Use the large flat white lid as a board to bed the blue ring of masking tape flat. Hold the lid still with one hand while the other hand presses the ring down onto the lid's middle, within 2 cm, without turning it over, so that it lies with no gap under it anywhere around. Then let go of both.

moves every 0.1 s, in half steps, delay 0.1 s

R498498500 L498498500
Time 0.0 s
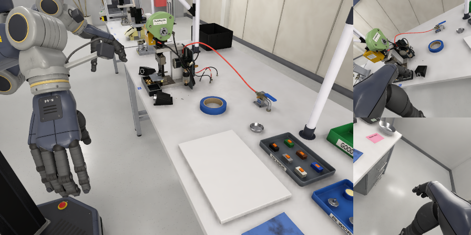C535 R455578322505599509524507403096t515488623i521606624m504606625r487607622l472604602e373553360 L439575434508599493425502433096t515512623i521394624m504394625r487393622l472396602e358577416

Rt507504501i500503499m500501500
Rt537527501i501509496m500509499r500504499
R496500498t558557487i503525486m500522495r499513495l497504497
Rt551582467i505531479m500539482r497528485l494509493
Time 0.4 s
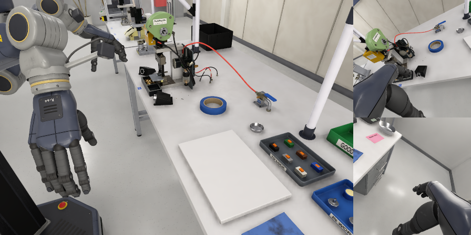C535 R455578322505600509524507403082t564524620i523621617m504622623r487615619l471605602e374553360 L439574434508599493425501433096t515512623i521394624m504394625r487393622l472396602e358577416

Rt511588453i505530475m500536479r495531480l490516486
Rt486563463i503515485l491516485
Rm501509491r498512489l493513486 L496500498
Rt487512493i500503496l497505493
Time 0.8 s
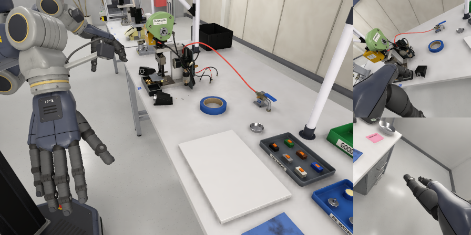C535 R455578322505600509524507403032t563599577i526640601m504652604r483642600l462620589e374553360 L439575434508599493425501433096t515512623i521394624m504394625r487393622l472396602e358577416

Rt492505498
Rl499502497
Li501500500r500511501l500502501
Li502500500m501500500r500542494l502524507
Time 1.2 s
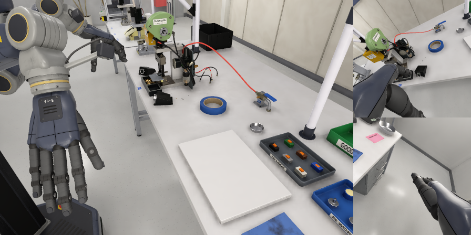C535 R455578322505600509524507403028t556604575i526640601m505653602r483645598l461620589e373553360 L439575434508599493425501433096t515512623i522395624m504394625r487400622l472397603e358577416

Lm502500500r502564467l506554496
Rt501500500 Lr503552448l507562468
Li501500500r502525456l504538454
Rt501500500 Ll502512462
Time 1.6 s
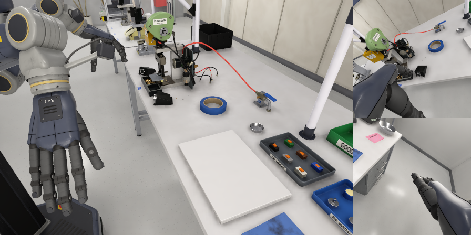C535 R455578322505600509524507403028t557603575i526640601m505653602r483645598l461620589e373553360 L439575434508599493425501433096t515512623i523395624m506394625r490461572l478462570e358577416

Rt499500500 Lr500500495l500500484
L498498500t500499500i500501500m500501500r500499495l501500494
R504500500498496498500t499500500 L508496499500500498500t500491501i500512501m500509500
R514502504497488496500 L527496497498498496500t500489501i500515501m500512500
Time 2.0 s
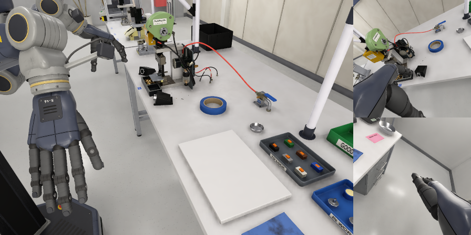C535 R455578322506600508525506403028t555604575i526640601m505653602r483645598l461620588e373554360 L440574434509599493425502433096t515510624i524398625m506396625r490460567l479461560e359577416

R527504507493480495500 L547496494498496496500t500485501i500513500m500512500
R537506510491472493500 L563494492499494494500t500487500i500511500m500512500
R543508513489468493500 L575492493497492492500t500487500i500512500m500512500
R545508511487466490500 L581492496497492492500t500488500i500511500m500512500
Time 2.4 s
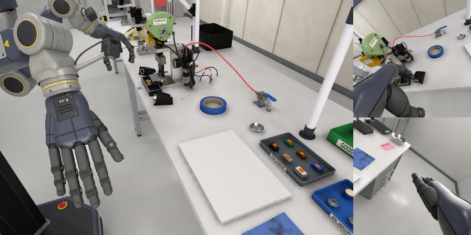C535 R463580324509600503543499410028t555604575i526640601m505653602r483645598l461620588e373555358 L454574432513599491429503430063t515493624i524416625m506413625r490460567l479461559e373579416

R547508512487466490500 L583492496497492492500t500494500i500505500m501506500
R547508512489466491500 L583492498497492490500t500496500i500503500m501505500
R547508514489464489500 L581492500497492490500t500501500i500501500m500501500
R547508512487464488500 L582492502497492492500t500494499i500505499m500504499r500500498l500500499
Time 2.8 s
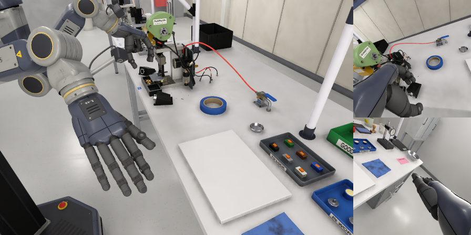C535 R475582327515599497565487425028t555604575i526640601m505653602r483645598l460621588e374557355 L473572432520598490433506426050t515486624i524422625m507420625r490460567l479461559e389578414

R547508514487466490500 L582490506497494492500t500498500i501500500m500502500r500500499l500500501
R547508512489466491500 L582490508497494490500t500493500i500503500m500504500l500499500
R547508514489464489500 L581492510497492490500t500501500i500498500m500500501l500500501
R545508511487464488500 L581492514497492490500i500499500
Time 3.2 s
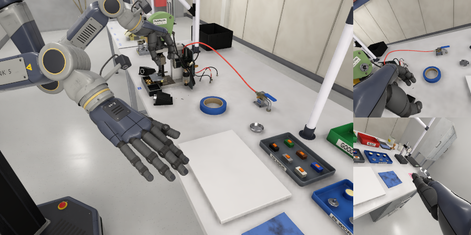C535 R487584330524597492583475449028t555604575i526641601m505653602r483645598l460621588e375558351 L494571434527596489438508422043t515482624i524424625m506423626r490460566l479461559e402575413

R545508511487466490500e514496486 L581492516497492490500t500503500m500499500
R545508509489466491500e520492486 L580492518495492489500
R547508512489464489500 L580492520497492490500
R547508512489464489500 L580492520497492492500
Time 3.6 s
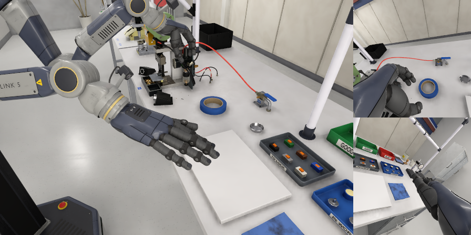C535 R497586333532594491590467472028t555604575i526641601m505653602r483645598l460621588e379557347 L511569437533594488442509419046t515484624i524423625m506422625r490460566l478461560e414569413

R543508509489468491500 L575492517497492492500
R539506509489470491500 L569492516497492492500
R535504508493476493500 L555492515499494492500
R528502505497484496500 L539494511
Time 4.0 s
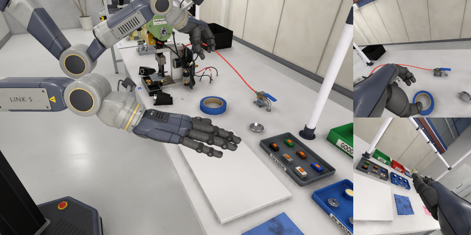C535 R508588335539592491592460497028t555604575i526641601m505653602r483645598l460621588e385554342 L528568441538592487447510416046t515484624i524423625m506422625r490460566l478461560e424562413

R518500504498492496500 L521496507
hold
hold
L496498500
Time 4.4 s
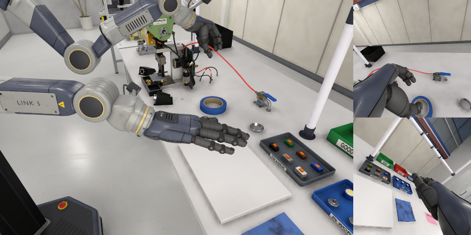C535 R510589336541591492591459499028t555604575i526641601m505653602r483645598l460621588e387553340 L530568441539591488448511416046t515484624i524423625m506422625r490460566l478461560e426561414

hold
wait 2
Rl500502497
R494496497 L494496497
hold
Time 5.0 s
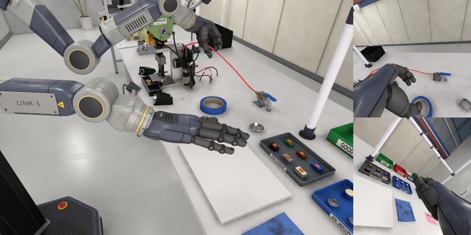C535 R510589336541591492591459499028t555604575i526641601m505653602r483645598l461621588e386553340 L530568441539591488448511416046t515484624i524423625m506422625r490460566l478461560e426561414

hold
L496496500
hold
L496498500
R496504500 L496504500
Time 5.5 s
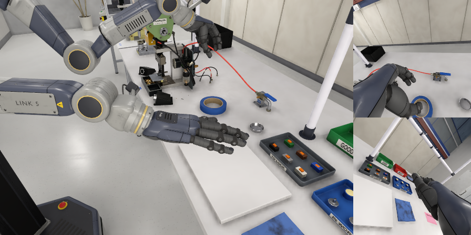C535 R510588335541591492591459499028t555604575i526641600m505653602r483645598l461621588e386553340 L530568441539591488448511416046t515484624i524423625m506422625r490460566l478461560e426561414

R496514500e504512498 L496514500e502514504
R496526498e504526500 L498526500e503528504
R496534498e504536498 L498536498e504536500
R498542500e504536497 L498542498e500540498
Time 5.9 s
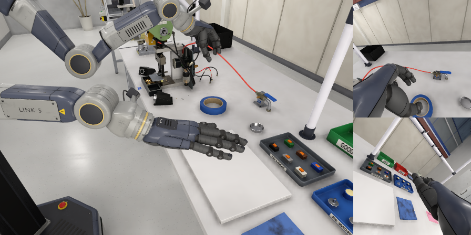C535 R509595335541591492591459499028t555604575i526641600m505653602r483645598l461621588e386558341 L530575441539591488448511416046t515484624i524423625m506422625r490460566l478461560e426566414

R496550498e504538497 L496548498e498542500
R496544498e504538498 L496544500e500540500
R496538500e504536498 L496538500e502538500
R496536500e504536498 L496536500e502538500
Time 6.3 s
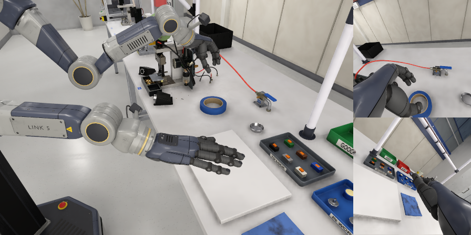C535 R509604335541591492591459499028t555604575i526641600m505653602r483645598l461621588e386567340 L529584441539591488448511416046t515484624i524423625m506422625r490460566l478461560e425575414

R496536500e504536498 L498534498e504538500
R496538498e504538498 L498536500e504538500
R498540500e504538498 L498540500e502540500
R498540500e504538498 L496542500e502540500
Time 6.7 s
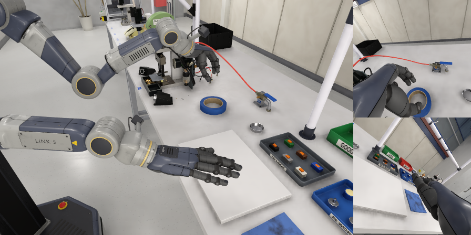C535 R509613335541591492591459499028t555604575i526641600m505653602r483645598l461621588e386576340 L530593441539591488448511416046t515484624i524423625m506422625r490460566l478461560e425584414

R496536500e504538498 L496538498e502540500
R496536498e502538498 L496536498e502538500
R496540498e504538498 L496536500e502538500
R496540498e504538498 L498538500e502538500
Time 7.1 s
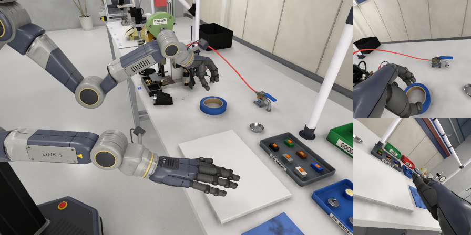C535 R509622335541591492591459499028t555604575i526641600m505653602r483645598l461621587e386585340 L529602441539591488448511416046t515484624i524423625m506422625r490460566l478461560e425593414

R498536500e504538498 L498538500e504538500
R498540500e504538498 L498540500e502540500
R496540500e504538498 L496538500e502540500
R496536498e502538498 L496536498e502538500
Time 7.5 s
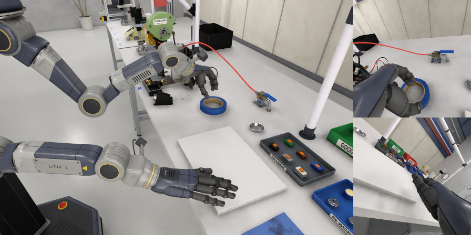C535 R509631335541591492591459499028t555604575i526641600m505653602r483645598l461621587e386594340 L529611441539591488448511416046t515484624i524423625m506422625r490460566l478461560e425602414

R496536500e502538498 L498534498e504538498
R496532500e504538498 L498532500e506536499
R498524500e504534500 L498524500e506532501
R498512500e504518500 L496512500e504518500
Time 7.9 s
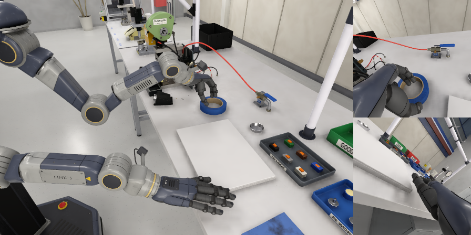C535 R509639335541591492591459499028t555604575i526641600m505653602r483645598l461622587e386603340 L530618441539591488448511416046t515484624i524423625m506422625r490460566l478461560e426610414

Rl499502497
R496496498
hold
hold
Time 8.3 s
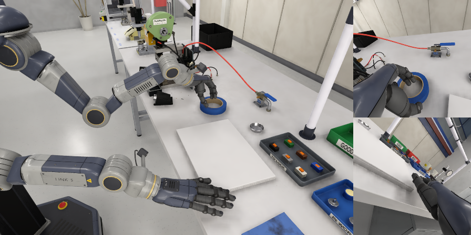C535 R509639335541591492591459499028t555604575i526641600m505653602r483645598l460621587e386603341 L529618441539591488448511416046t515484624i524423625m506422625r490460566l478461560e426611414

hold
R493496507500494500500
R490492517500486500500
R487490525500480500500
R485488528500474500500
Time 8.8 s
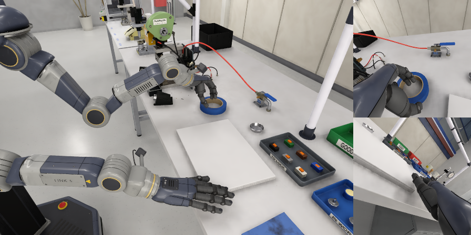C535 R508638338541591494591459505028t555604575i526641600m505653602r483645598l460621587e385605340 L529618441539591488448511416046t515484624i524423625m506422625r490460566l478461560e426611414

R482488534500470500500
R482490536500470500500
R484498534502474500500
R486506529502478500500
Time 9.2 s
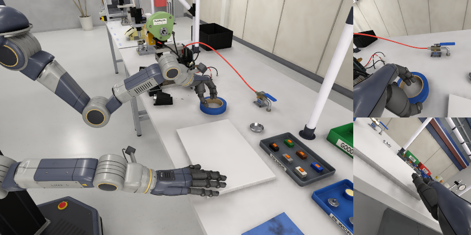C535 R505636346541591503588459524028t555604575i526641600m505653602r483645598l460621587e384607337 L529618441539591488448511416046t515484624i524423625m506422625r490460566l478461560e426611414

R490512519500484500500
R493516511500490500500
R493510505
hold
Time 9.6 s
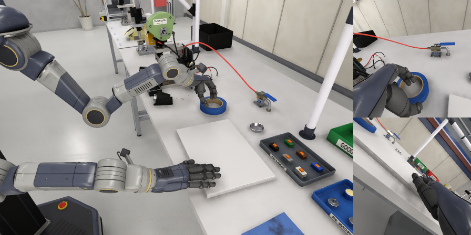C535 R504639350541591507585459533028t555604575i526641600m505653602r483645598l460621587e384608335 L529618441539591488448511416046t515484624i524423625m506422625r490460566l478461560e426611414

R498498500
hold
hold
R496500498
R496510500i500500499
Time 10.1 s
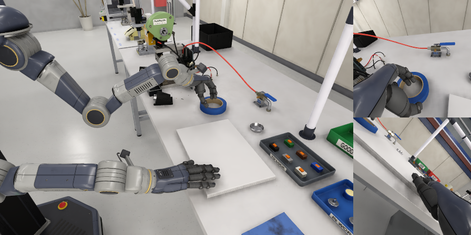C535 R504639350541591507585459533028t555604575i526642600m505653602r483645598l460622587e384608335 L529618441539591488448511416046t515484624i524423625m506422625r490460566l478461560e426611414

R498522500
R498528500
R498528498i500501499
R496524500i501503496
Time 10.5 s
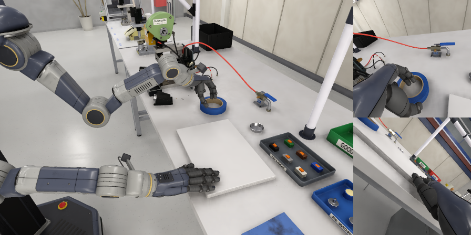C535 R504644350542590508585458533029t555604575i526643598m505653602r483645598l460622587e384608335 L529618441539591488448511416046t515484624i524423625m506422625r490460566l478461560e426611414

Ri501501498
R496512500i501500499m500499502
R496512500i501497502
Ri501499499m499499502
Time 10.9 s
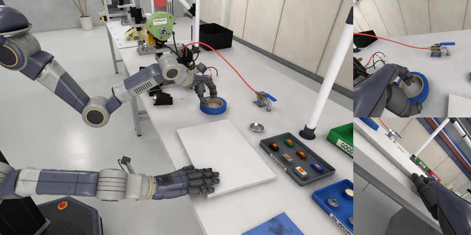C535 R504644350543590508584457533031t555604575i527645596m505654601r483645598l460622587e383609334 L529618441539591488448511416046t515484624i524423625m506422625r490460566l478461560e426611414

Ri501497502
Ri501499499
Ri501496502m499499501
Ri501499499 L498500498t500499500
L498510500t500494500i500502500m500503500l501500499
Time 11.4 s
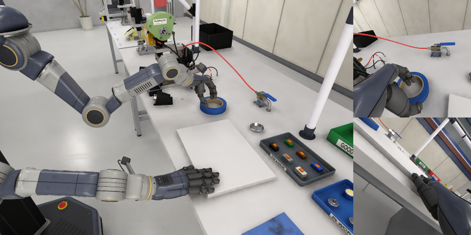C535 R504645350543590508584457533031t555604575i527645594m504655600r483645597l460622587e383609334 L529618441539591488448511416046t515484624i524423625m506422625r490460566l478461560e426611414

Ri501497501m500497503 L498522500t500496500i500503500l501500500
R496510502i501498501 L498532502t500495500i500505500m500505500
Ri501498502m500496505 L498534500t500496500i500504500m500505500
Ri501498503 L498530500i500504500m500505500
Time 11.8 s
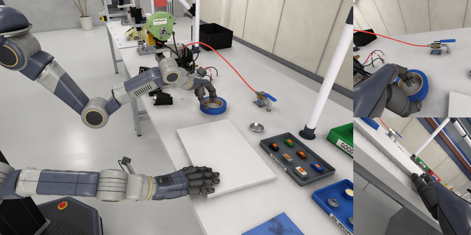C535 R504645350543590508584457533031t555604575i527645592m504655599r483646596l460622586e384608334 L529624442539591488448511416038t515479624i524427625m506426625r490460566l479461559e424613414

Ri501498504m500495506 L498522500t500497500i500504500m500505500
R494510501r499498501 L498510500t500497500i500504500m500505500
Ri500497505 Lt500496500i500504500m500505500
Rm500494506 Lt500496500i500504500m500505500
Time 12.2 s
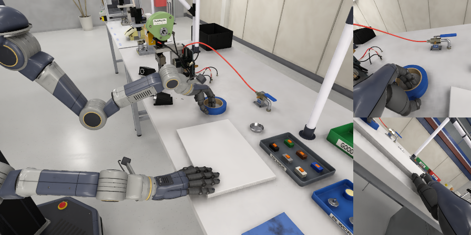C535 R504645350543590508584457533032t555604575i527646593m504655600r482646596l460622586e383609334 L529628442539591488448511416028t515475624i524432625m506433625r490460566l479461560e423614414

R496512502i500496505m500494507r500498502 Lt500496500i500504500m500505500
Ri500496505m500494507 Lt500496500i500504500m500505500
Ri500495506m500494507 Lt500496500i500504500m500505500
Rm500493507 Lt500496500i500504500m500505500
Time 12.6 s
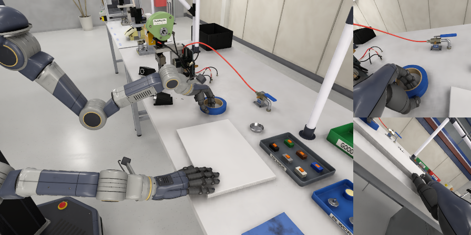C535 R504645350543590508584456533031t555604575i527645594m504655601r482645597l460622586e383609334 L529628442539591488448511416018t515471624i524436625m506439625r490460566l479461560e423614414

Ri501496505r501498502 Lt500496500i500505500m500506500
R494514499 Lt500499500i500501500m500501500
Rm501494507r501498502 Lt501487496i499505498m499506497r500500499l500500499
Ri500495506r501499502 L498500498t502476491i498510496m499510494r500500497l500500497
Lt503469487i497514495m499514492
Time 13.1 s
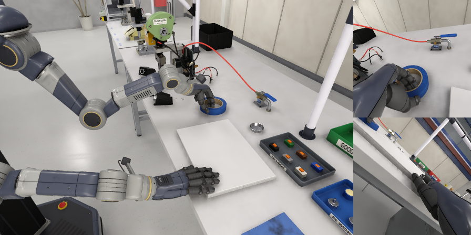C535 R504645350544590508584456533031t555604575i527645595m504654601r483644598l460623586e383609334 L529628442539591488448511416012t516468624i524440625m506442625r490460565l479461558e423614414

Rm500493507 Lt503471487r500500497
Ri500495506r500500501 L500500498t503471487i498514495m499515492r500500497l501499497
Rl500501498
Ri500494506r499500500 Lr500500497
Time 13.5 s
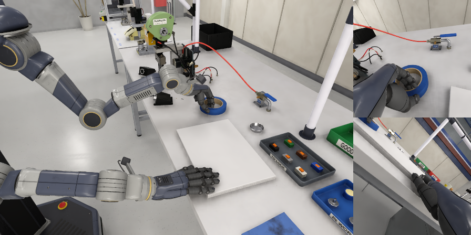C535 R504645350544590508584456532030t555604575i527644596m504653602r483645598l460623586e383609334 L529628441539591488448511416010t516466624i524440625m506442625r490460561l479460555e423614414

Ri500495506r500501499 Lr500499497l500500498
Ri499494506
Rr500500499 L498488498t502471488r500499498l500500498
Rr500501499 L499466494500502500500
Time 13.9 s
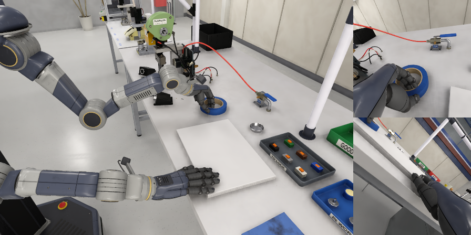C535 R504645350544590508584456532030t555604575i527644596m504653602r482645597l460622587e383609334 L529628441539591488448511415010t516466624i524440625m506442625r490459558l479460553e423614414

Ri500494507r500500499 L496446479500512500500
Rr500499500 L493436459500524500500r500499499l500499499
Rr500499501 L492446437500532500500
L490466418500536500500
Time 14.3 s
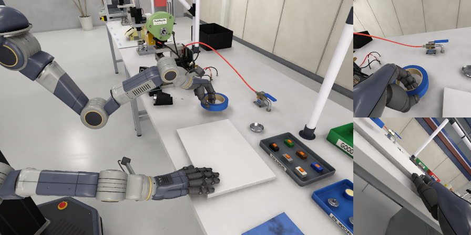C535 R504645350544590508584456533030t555604575i527644596m504653602r483645597l460622587e383609334 L528617435537591483438511422010t516466624i524440625m506442625r490459557l478459552e425612413

L489484408500536500500r499499499l500499499
L487494404500536500500
L488498402500538500500
Rm501494507 L487498404500538500500
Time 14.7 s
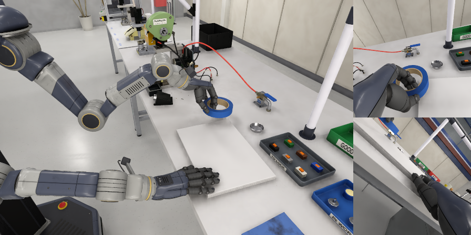C535 R504645350544590508584456533030t555604575i527644596m504653602r482645597l460622587e383609334 L525614412530591473417511445010t516466624i524440625m506442625r490458556l478458551e423614410

L487500404498538500500
L487504404498536498500
L489510408500534498500
Ri499494506m500495506 L491516420500532500500
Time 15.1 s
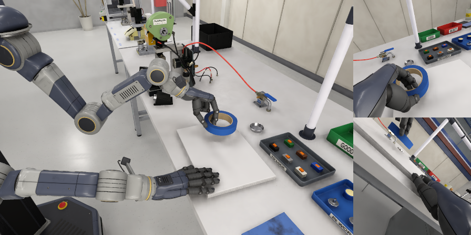C535 R504644350544589508584456532030t555604575i527644596m504653602r482645597l460622587e383609334 L523615393523591466406511467010t516466624i524440625m506442625r490458556l478458551e421615407

L493518439500524500500
Rm500494506 L493518455
Ri499493507m501491509 L493512471
hold
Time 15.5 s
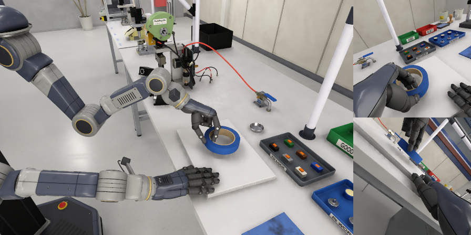C535 R504644350544589508584456532030t555604575i527644596m504653603r482645597l460622587e383609334 L521619380518591463403511480010t516466624i524440625m506442625r490458556l478458551e420615406

Ri499493507m501495505 L498500498498500500500
Ri499493507
Rm501496504
L498506502
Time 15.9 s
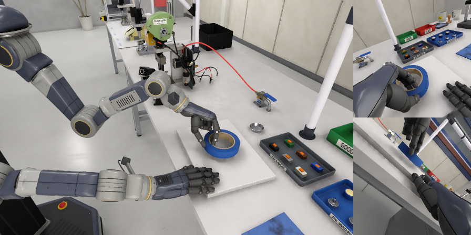C535 R504644350544589508584456532029t555604575i527643596m504653602r482645597l460622587e383609334 L521620380517591462403510480010t516466624i524440625m506442625r490458556l478458551e420615406

Ri499493508 L496522502
Ri499492508 L496530502
Ri499493508 L496530500
L498522500
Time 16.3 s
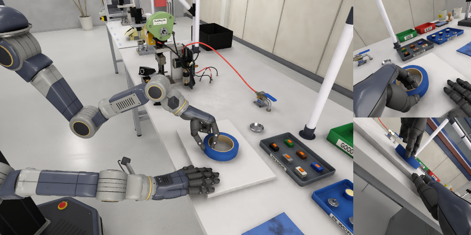C535 R504644350544589508584456532030t555604575i527644596m504653602r482645597l460622586e383609334 L521624381518591462403511480010t516466624i524440625m506442625r490458556l478458551e417617406

L496524500
Ri500492508 L498524500t501472487m499516492r500499500
hold
R496518500
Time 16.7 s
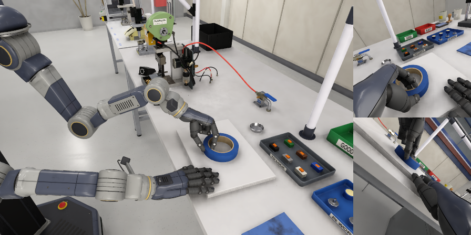C535 R504644350544590508584456532030t555604575i527644596m504653602r482645597l460622586e384608334 L521625381519590462403512480010t517466624i524441625m508442625r490457556l478458551e417617407

Rl500501499
hold
Rl500501498
Rm500496504l500502497
hold
Rl499502498
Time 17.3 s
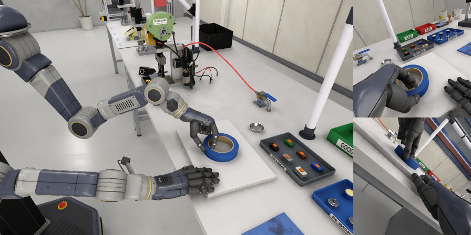C535 R504644350544590508584456532030t555604575i527644596m504653602r482645597l461622586e384608334 L521625381519590462403512480010t517466623i524441625m508442625r490457556l478458551e417617407

Ri500492509
hold
Rl500501499
Ri500493508
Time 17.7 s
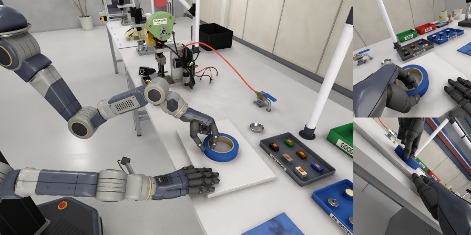C535 R504644350544590508584456532030t555604575i527644596m504653602r482645597l460624584e384608334 L521625381519590462403512480010t517466623i524441625m508442625r490457556l478458551e417617407

Ri500493507
Ri500492508
L498520498t499485495i499506498m498508496
Ri499492508 L498516498t500499500i500501500m500501500
Ri499491509 L498514498t500501500i500498500m500499500
L496512498t500502500i500497500m501497500
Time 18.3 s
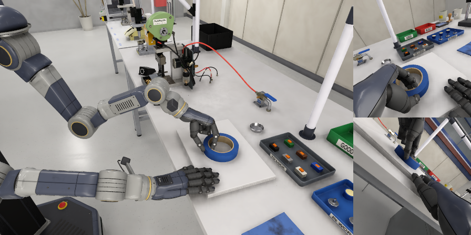C535 R504644350544590508584456532030t555604575i527644596m504653602r482645597l460624584e384608334 L521625381518591462403511480012t517468624i524440625m508441625r490457556l478458551e417617406

R494514501 L496502498i500499500m500499500
R494512501 L498496498t500501500i500498500m500499500
R494500499 L498484500t499508500i500492500m500490500r500501502l500501502
R496482500m500496504 L498468500t499512500i500488500m499486500r500503504l500501503
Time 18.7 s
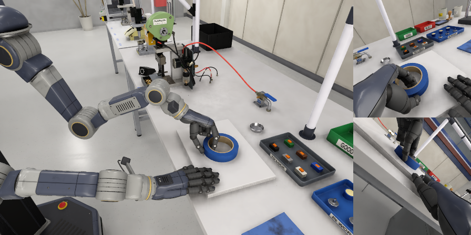C535 R504644350544590508584456533029t555604575i527643597m504653603r482645597l460624584e383609334 L521626380517591462403510480016t517470624i524437625m508439625r490457556l478458551e417617406

R496460500 L498448500t499508500i500492500m499491500r500501503l501503504
R496434500m500501499 L496430500t499511500i500490500m499490500r500501506l501501505
R491414493i501503497m500504497 L487416507t499506501i500494500m499495500
R476410483i501507493m500504496 L476414519t500513501i500487500m499487500r500501505l500500503
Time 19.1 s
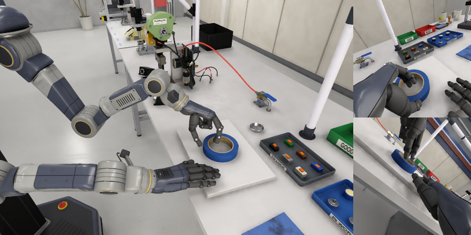C535 R504634350541591507585459533024t555604575i526635605m504650605r482645597l460624584e384608336 L521614381518591462403511480042t515482624i524424625m507425625r490459562l478461556e422614405

R461418473i501507493 L462422530t500505500i500495500m499495500r500500502l501501502
R452434466m500502497 L453436537t500511500i500489500m500489500r500500502l500500502
R452450464i500502498m500503497 L453452537t500504500i500496500m500496500
R459464469m500503497 L462466530t500512500i500489500m500489500l500500501
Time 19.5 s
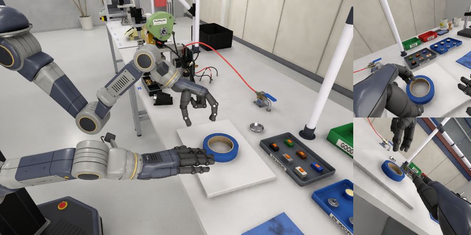C535 R496618344541591507585459533028t555604575i527643598m504652604r482645597l460624584e381611335 L513598388518591463403511480064t515493625i524414625m506414626r490459565l478461559e424612407

R474478481m500502498 L476480519t500516499i499484500m500484500
R489492491m500501498 L489490507t500517498i499484499m500482500
hold
Rm500500499 Li500497499
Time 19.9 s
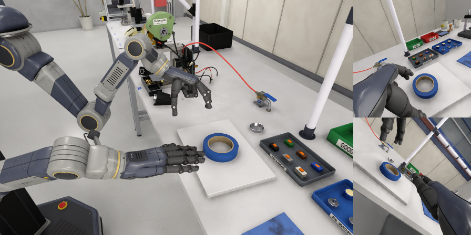C535 R491614341541591507585459533030t555604575i527644597m504654601r482645597l460624584e380612334 L509595391518591462403511480096t515510624i523396625m506396626r490459566l478461559e425611407

Rm500499501
hold
R496498500
hold
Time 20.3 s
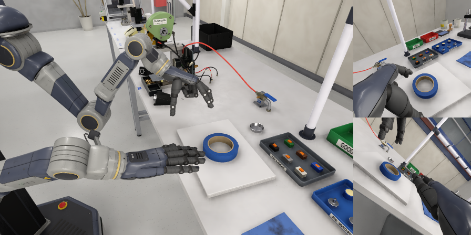C535 R491614341541591507585459533030t555604575i527644597m504653602r482645597l460624584e380612334 L509595391518591462403511480096t515512623i524394624m507394626r490459566l478461559e425611407

hold
hold
hold
hold
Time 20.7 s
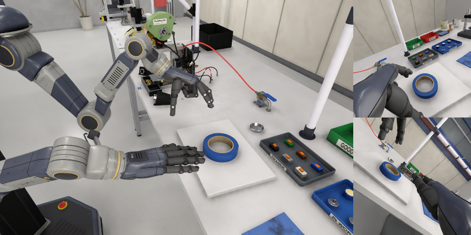C535 R491614341541591507585459533030t555604575i527644597m504653602r482645597l460624584e380612334 L509595391518591462403510480096t515512623i524394624m506394626r490459566l478461559e425611407

hold
hold
hold
hold
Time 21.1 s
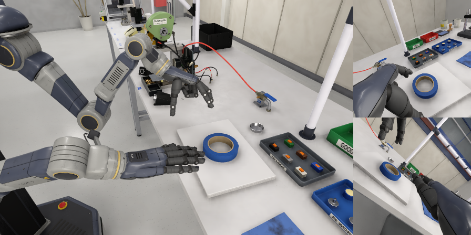C535 R491614341541591507585459533030t555604575i527644597m504653602r482645597l460624584e380612334 L509595391518591462403510480096t515512623i524394624m507394626r490459566l478461559e425611407

done
